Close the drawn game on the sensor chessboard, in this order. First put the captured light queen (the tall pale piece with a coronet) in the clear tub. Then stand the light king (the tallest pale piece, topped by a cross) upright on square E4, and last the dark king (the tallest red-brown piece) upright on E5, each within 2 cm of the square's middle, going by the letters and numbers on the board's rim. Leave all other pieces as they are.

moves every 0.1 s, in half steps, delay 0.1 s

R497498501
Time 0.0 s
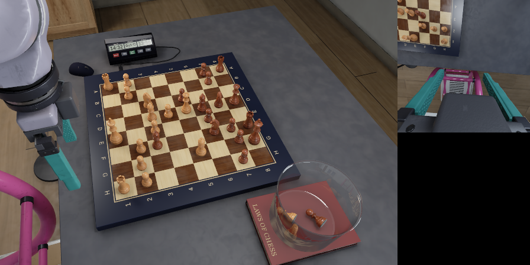C552 R446601320500600500528500404080e382470292

R500502507
R506508516500496500496
R516518537501492498500
R525528559501488496492
R532540578501484496500
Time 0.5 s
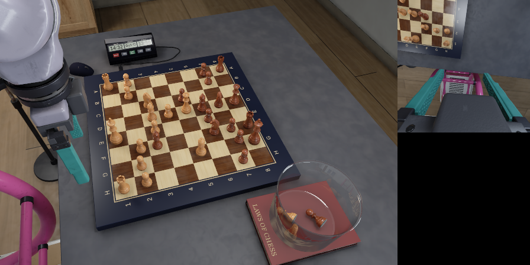C552 R450605327501600500533500406080e389471296

R536546588502482497488
R539548592502482497500
R539548595502482497495
R539548595503480495500
R540548593503480495496
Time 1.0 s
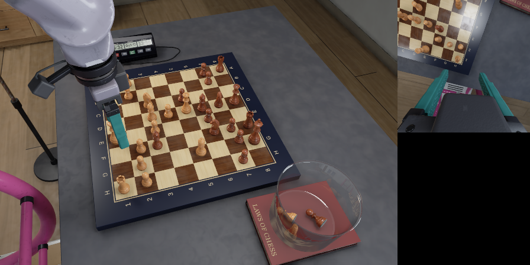C552 R460617351503600502548500412063e406481311

R540548593503480495500
R539548595503482495496
R539548595503482495500
R540548593502482497496
R541548592502480497500
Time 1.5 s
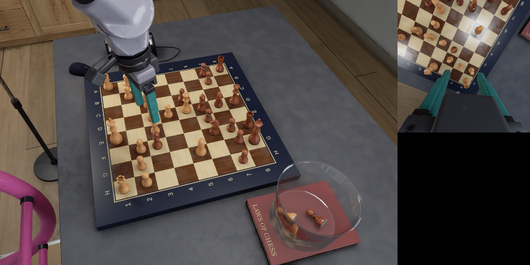C552 R471631375505600504562500422051e420496326

R539548592503480495496
R537548594503480495500
R540546593505482496496
R540546593505482496500
R540548593505482496497
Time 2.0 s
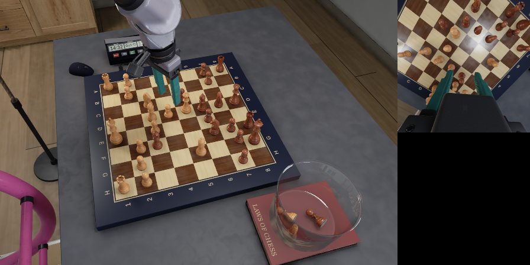C552 R482645402507599508576500435040e430515340

R535546590505482496500
R535542583503482495500
R527530563502486497500
R518520541501492498500
R510508521503496499500
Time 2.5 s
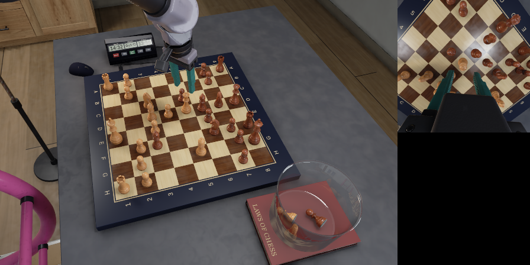C552 R489654418507599510583500444040e436533350

hold
hold
R497496501501500498500
hold
hold
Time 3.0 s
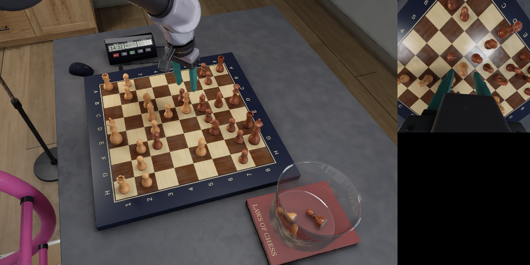C552 R490655420508599512583500445040e436535350

R498502499
R497510498
R497528498
R497546498
R497552501
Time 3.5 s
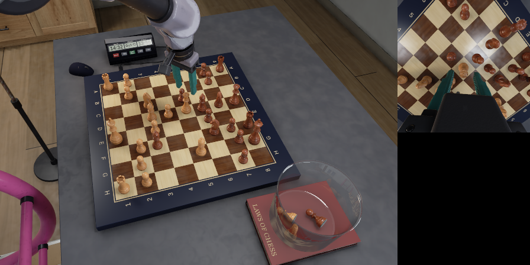C552 R490660419508599512583500445040e437538351

R497544501
R498532499
R498524499
R498512499
hold
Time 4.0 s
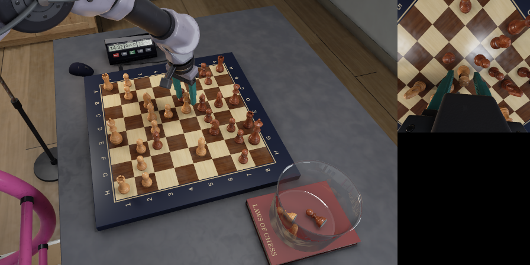C552 R489669420508599512583500445040e438544353

hold
R498498499500500500460
hold
hold
hold
hold
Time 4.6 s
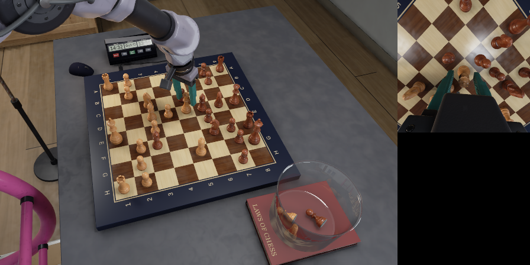C552 R489670419508599512583500445019e438544353

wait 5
R497496498
R497494498
hold
hold
R498496499
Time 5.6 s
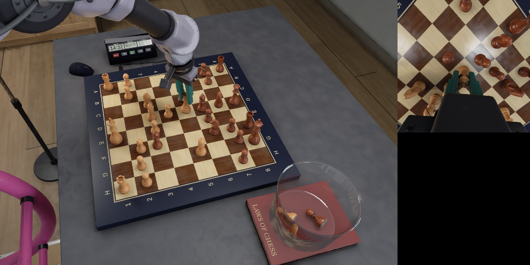C552 R489669419508599512583500445019e438544353

R498486499
R498470499
R501444496
R507422490500502500500
R520410475500506500500
R533414459500508500500
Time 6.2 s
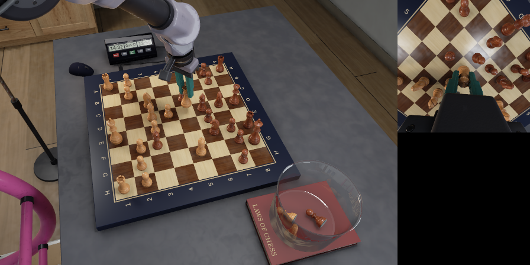C552 R490657418508599512583500444019e437534349

R550428442500512500500
R559444429500514500500
R564460421500516500500
R567468420500518500500
R570472419500518500500
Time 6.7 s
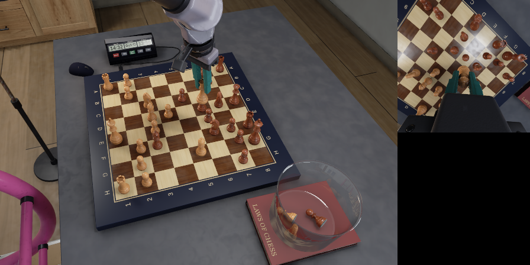C552 R507642399510599511574500433019e441525337

R568472418500516500500
R568472418498516499500
R568472418498516499500
R568474418500518500500
R568478418500518500500
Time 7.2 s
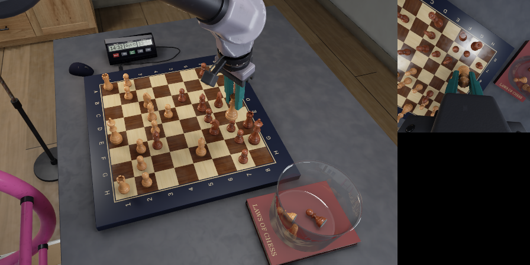C552 R525635378511599509563500423019e447525326

R570482419500518500500
R568484418500516500500
R569486417500516500500
R569488417500518500500
R569496417498518499500
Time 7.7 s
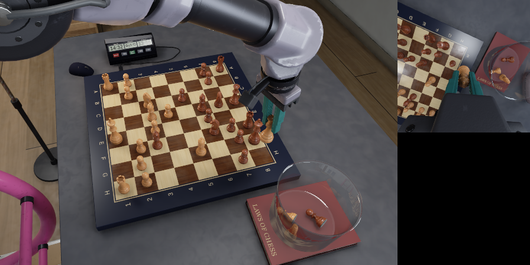C552 R542632359511599507552500415019e454531317

R568496418499518497500
R564498425501516498500
R555500434501514498500
R540500452500510500500
R525498471498506499500
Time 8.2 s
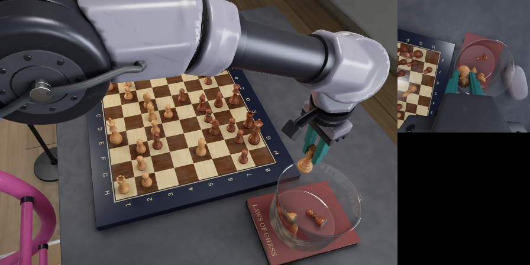C552 R558632340513599506539500408019e461542309

hold
R502496497
hold
hold
hold
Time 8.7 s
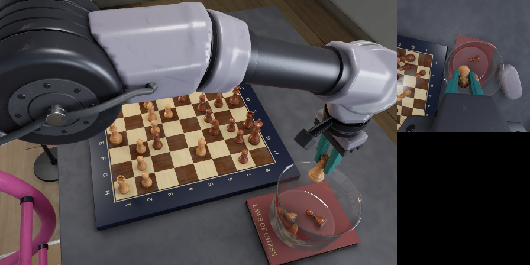C552 R561632337513599505538500407019e462543309

hold
hold
R497498505
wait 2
R497496501
hold
R496502502
R495512504
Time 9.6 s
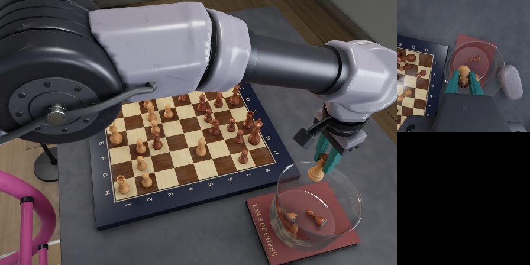C552 R561632338513599505538500407019e462544309

R494532505
R491554506
R491572506
R495578504
R497584501
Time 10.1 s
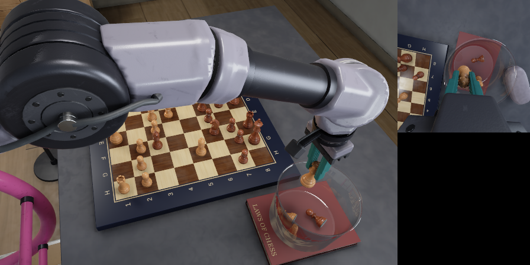C552 R559645339513599505538499407019e464550310

R498584499
R497576501
R499562502
R499544502
R498530499
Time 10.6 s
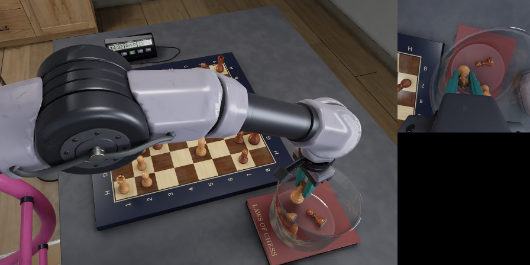C552 R559665339513599505538500407019e466563311

R500516500500500500520
hold
R497500501
hold
hold
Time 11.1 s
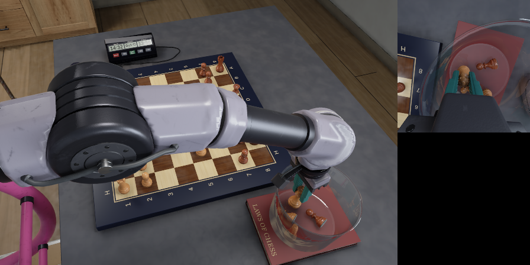C552 R559669339513599505538500407039e466566311

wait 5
R498496499
hold
hold
hold
R498484499
R498466499
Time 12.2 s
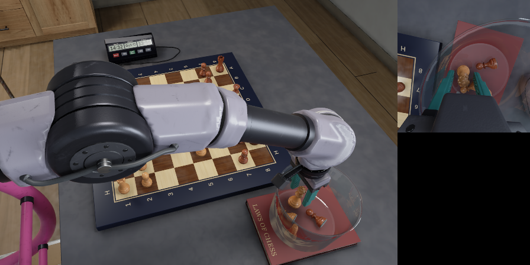C552 R559669339513599505538500407039e466565311

R497436501
R496414502
R496390502
R491388503
R464400514499496502500
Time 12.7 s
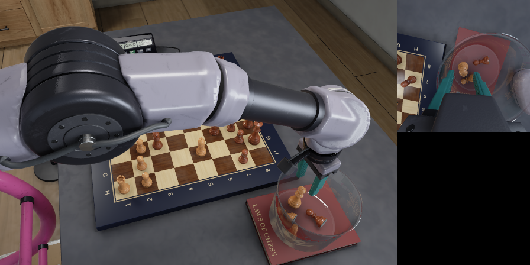C552 R559649339513599505538500407039e463548310

R433426527501494503500
R407458540501492503500
R395484544498490503500
R388496549497490505500e457428517
R389498545497490505500e458436515
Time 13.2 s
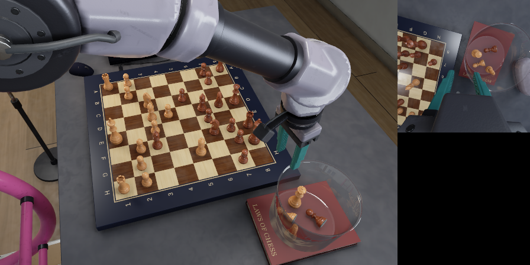C552 R539637347511599505544500410039e452524313

R389498545499490504500e456442518
R388498547498490503500e454446524
R389496548498490503500e453452526
R389496548498490503500
R389498545499490504500
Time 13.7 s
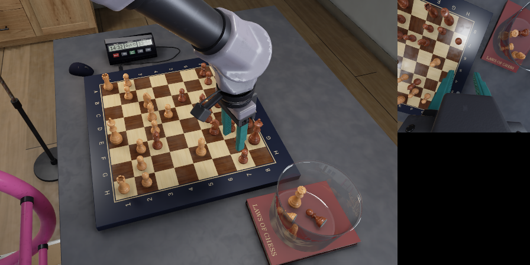C552 R511637359508600504552500415039e440510319

R389500545497490505500
R389504545497490505500
R388508547498488503500
R391514546498490503500
R391518546498490503500
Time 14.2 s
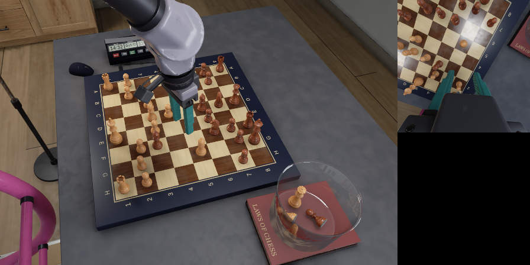C552 R480639372504600503560500420039e428503327

R392524544498490503500
R393526543498490503500
R395530544498490503500
R396532542498490503500
R402532540498490503500
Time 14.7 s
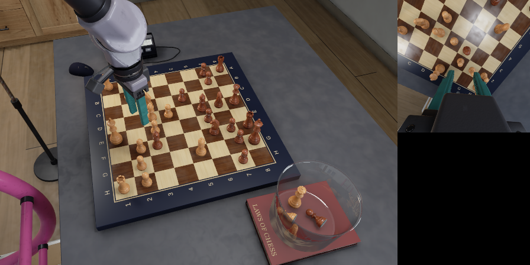C552 R455646382502600501567500425039e419503339

R412528536499492502500
R434522525499494502500
R457512517
R481504506
hold
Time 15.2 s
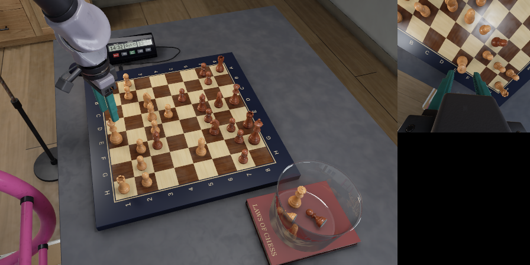C552 R438652390500600500571500429039e413505346

hold
hold
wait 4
R499508497
R501522498
R501542498
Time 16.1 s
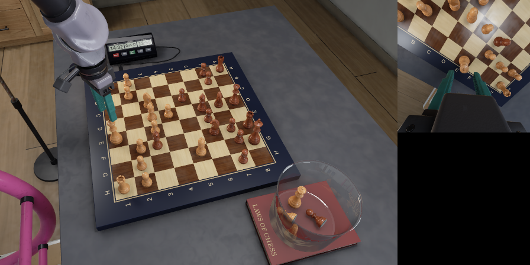C552 R438653389500600500570500429039e414506347

R500554500500498500500
R498554499
R498546499
R498532499
R498522499
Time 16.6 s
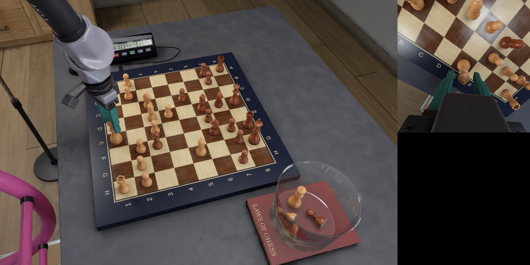C552 R438666389500600500571500430039e418515353

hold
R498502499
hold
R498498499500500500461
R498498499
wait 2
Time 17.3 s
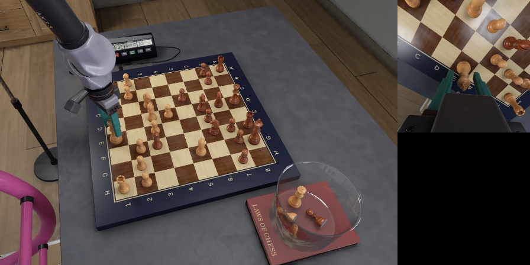C552 R438668389500600500571500430027e418516354

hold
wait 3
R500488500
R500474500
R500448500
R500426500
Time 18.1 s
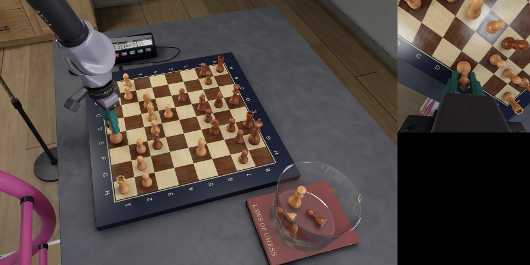C552 R438663389500600500571500430022e417513352

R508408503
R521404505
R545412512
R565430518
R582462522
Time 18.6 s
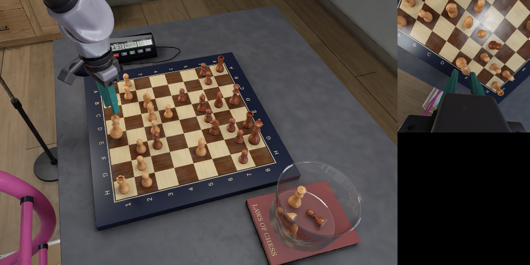C552 R445643391500600500571500430000e415502341

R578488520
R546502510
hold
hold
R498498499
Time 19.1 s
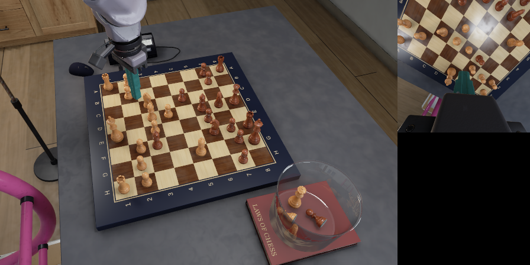C552 R458640395500600500571500430000e420505341

R498498499500500500510
R493500500500500500507
R483506496500498500520
R466518493500494500500
R446530490501492498534
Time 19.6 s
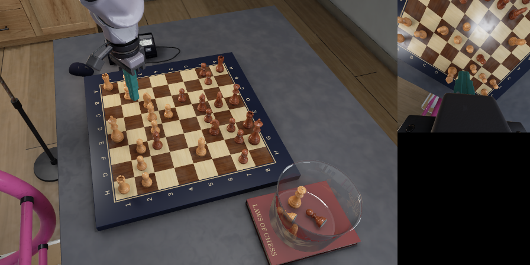C552 R453643394500600500573500431004e419505342

R433538488501490498500
R430538486500490500532
R440532488500492500500
R460522492500494500500
R479510495
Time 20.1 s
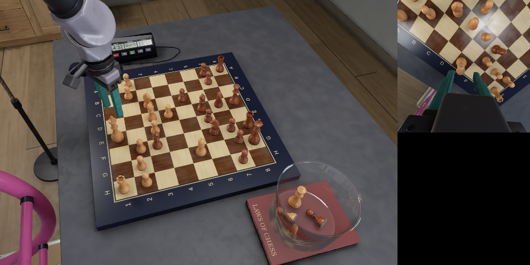C552 R440652391500600500578500437039e415505346

R489502498
R496498499
R498498499
hold
R498504499
R500514500
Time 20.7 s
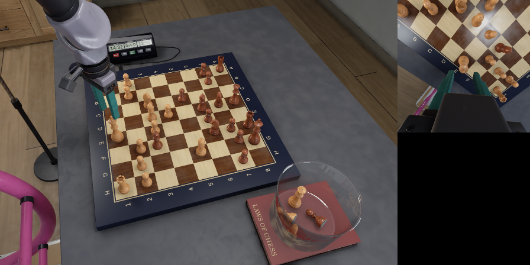C552 R439652391500600500578500437039e414506347

R500532500
R499550502
R497556501
R500550500
R500536500
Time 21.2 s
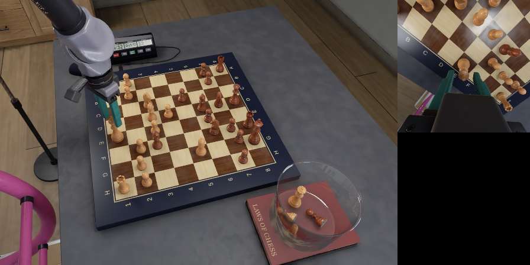C552 R439664391500600500578500437039e418514352

R498526499
R498514499
hold
hold
R498496499500500500462
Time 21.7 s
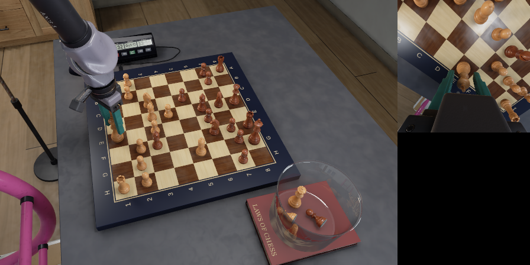C552 R439668391500600500578500437039e419517354

R498498499
hold
hold
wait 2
R498488499
R498474499
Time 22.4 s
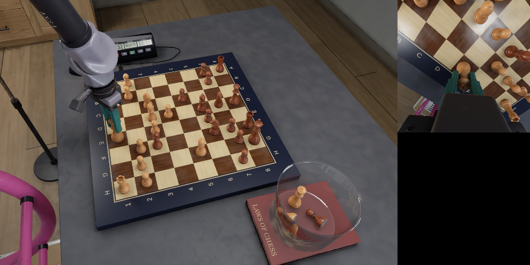C552 R439668391500600500578500437021e419517354

R500450500
R502428501
R508408503
R519404504
R540412508500500500500
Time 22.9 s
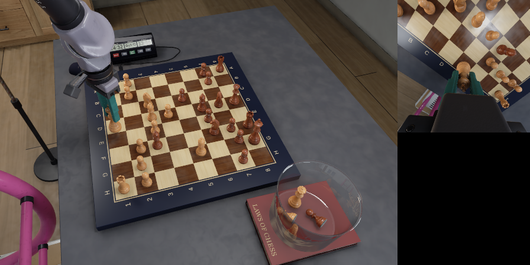C552 R440652392500600500578500437021e415505345

R563428514
R582460518
R593490520
R597516521
R595526521
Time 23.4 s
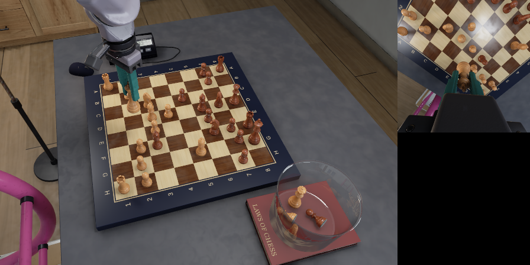C552 R460641396500600500578500437021e423508342

R584534519
R570532514
R546526510
R528516505
R511506502
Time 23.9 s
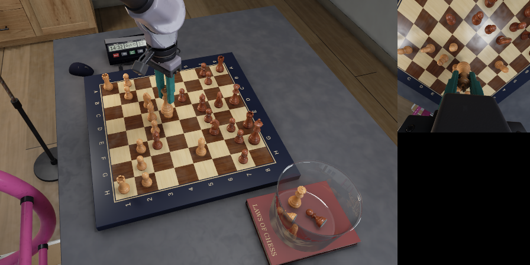C552 R478649400500600500578500437021e432521344

R504500501
hold
hold
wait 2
R496496499
hold
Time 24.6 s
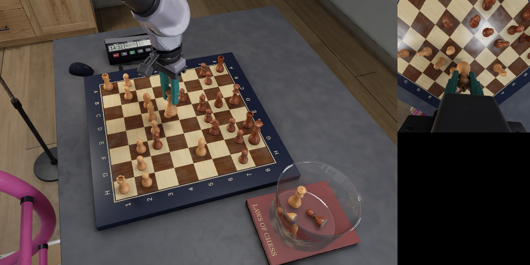C552 R479650401500600500578500437021e432521344

R497496501
hold
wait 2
R498508499
R498522499
R498546499
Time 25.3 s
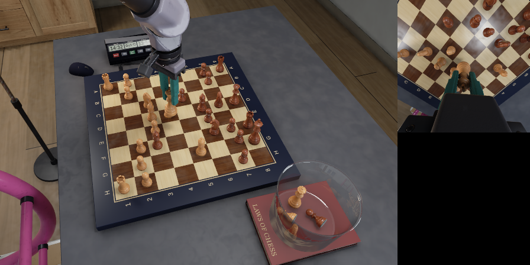C552 R479652401500600500578500437021e433523345

R497562501
R497564501
R498554499
R498538499
R498524499501500498518
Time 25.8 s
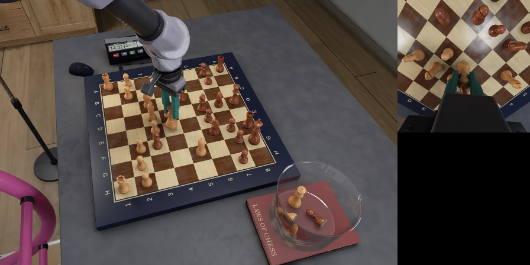C552 R479667401500600500578500437021e436533349

R500510500
R498502499500500500500
hold
hold
hold
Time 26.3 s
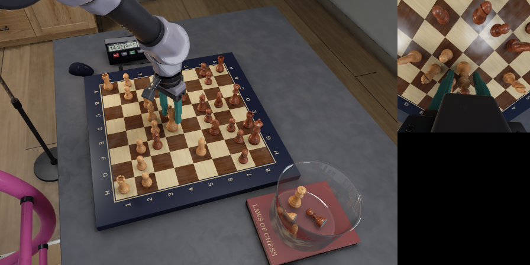C552 R479668401500600500578500437039e437534349

hold
hold
R498484499
R498468499
R500438500
R504416498
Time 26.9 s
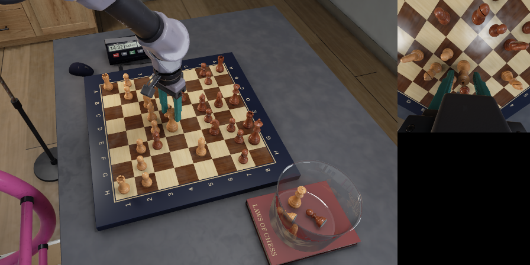C552 R479660401500600500578500437039e435530348

R512398496501502498500
R527396492503504499500
R556416490504506498500
R585446483506508495500
R601480480507508493500
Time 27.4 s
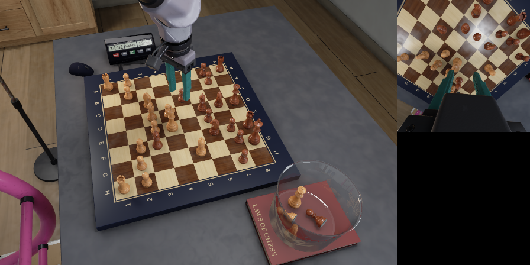C552 R493640398503600504574500433039e435519340

R608504477507510493500
R610520478508510491500
R610524478508510491500
R608526480508510491500
R607528479508512491500
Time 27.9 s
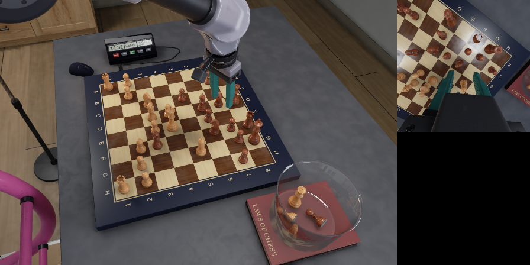C552 R519645393509599509569500427039e447534335

R601528480507510490500
R590524482506508492500
R565518487505506493500
R540508491503504495500
R517502497502502497500
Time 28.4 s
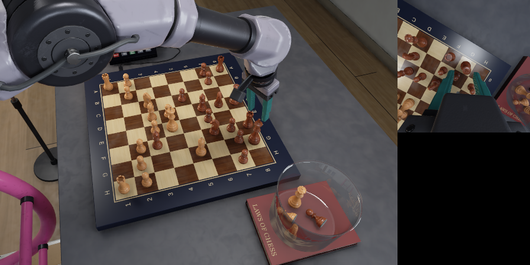C552 R540651389516598513564500423039e454550333

hold
hold
hold
R500506500
R500520500
R497542501
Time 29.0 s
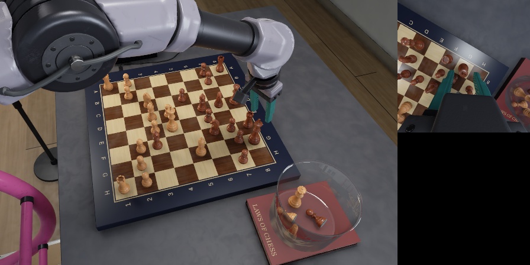C552 R540653389516598513563500423039e455552333

R497554501
R498554499
R498546499
R498532499
R499520502
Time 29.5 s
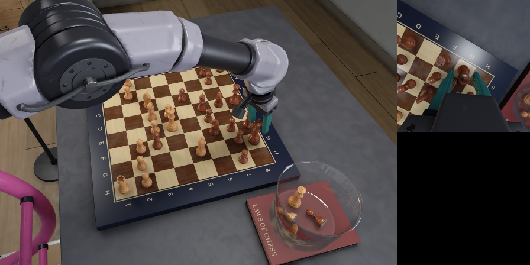C552 R540666389516598513564500423039e456561334

R500508500
hold
R498496499
R497498501500500500461
hold
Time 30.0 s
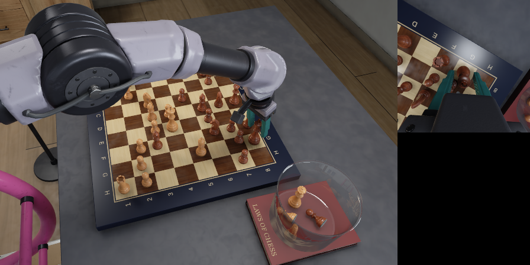C552 R540668389516598513564500423039e456562334

hold
hold
hold
hold
hold
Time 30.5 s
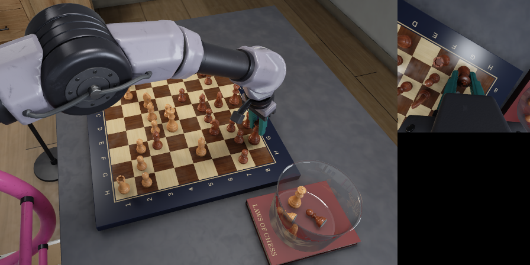C552 R540668389516598513564500423021e456562334

hold
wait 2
R498484499
R498468499
R498440499
R497418501
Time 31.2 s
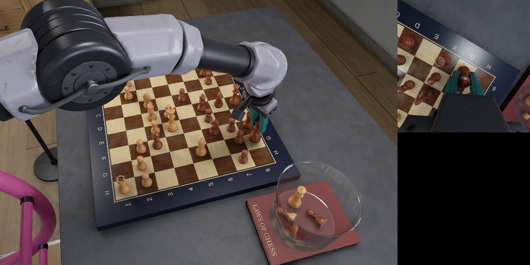C552 R540662389516598513564500423021e456558334

R488398504
R474400509
R441430518
R410468528
R393494536
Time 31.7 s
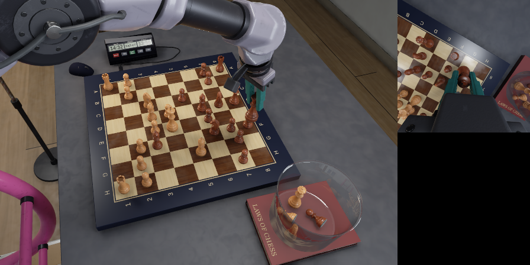C552 R529644393516598514564500423021e449536334

R390502536
R391510534
R391512534
R401516531
R413518528
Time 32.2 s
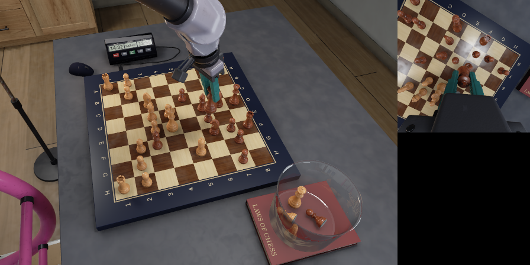C552 R500647402516598513563500423021e436523341

R436516519
R459508513
R479504505
hold
hold
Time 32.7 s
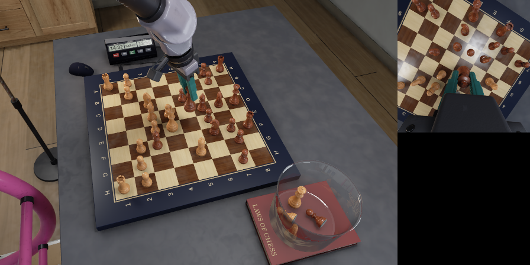C552 R493650405516598513564500423021e432522345

hold
R498508499
R498522499
R500544500
R500560500
R498564499
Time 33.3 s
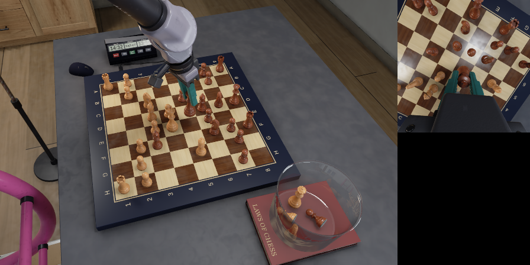C552 R493660405516598513563500423021e434527347

R498554499
R498536499
R498524499501500498518
R497510501
R497502501500500500500
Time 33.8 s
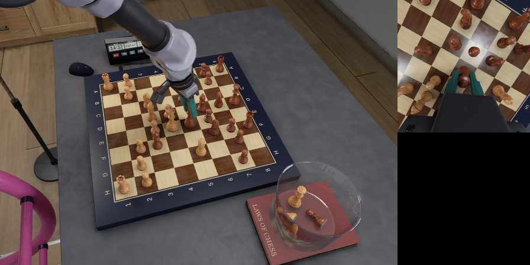C552 R493668405516598514563500423036e436534349

hold
R498498499
hold
hold
hold
R498486499
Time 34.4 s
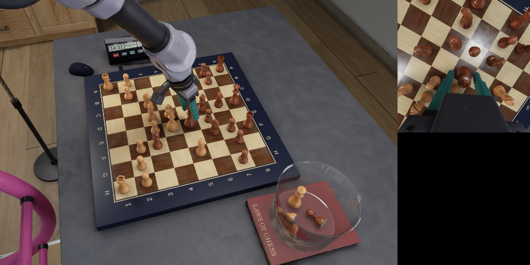C552 R493668405516598513564500423039e436534349

R498474499
R498452499
R497434498
R493414493
R485406487
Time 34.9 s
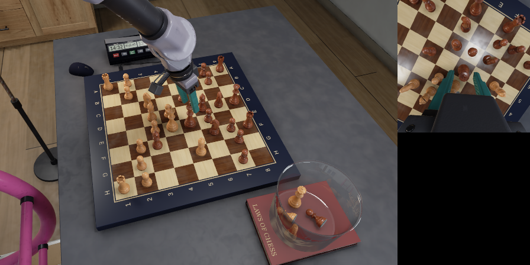C552 R492656404516598514563500423039e433525346

R479402481e472426464
R471408475e471428461
R469420471
R468434473
R474456477
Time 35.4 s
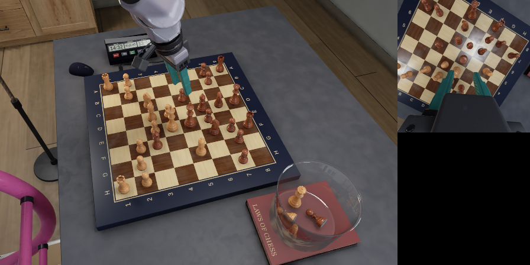C552 R485633398517598514563500423039e425507337

R481472485
R491488492
hold
R498498499
hold
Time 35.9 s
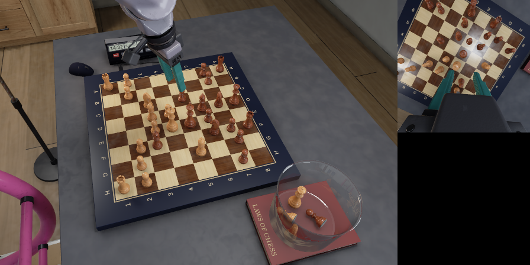C552 R484631396516598513563500423039e423504335

hold
hold
hold
hold
hold
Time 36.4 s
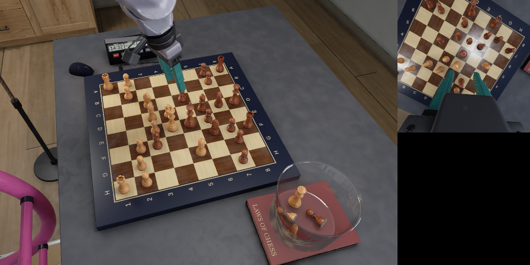C552 R484631396516598513563500423039e423504335

hold
hold
hold
hold
hold
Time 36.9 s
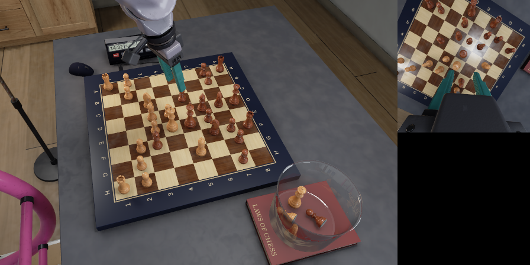C552 R484631396516598513563500423039e423504335

done
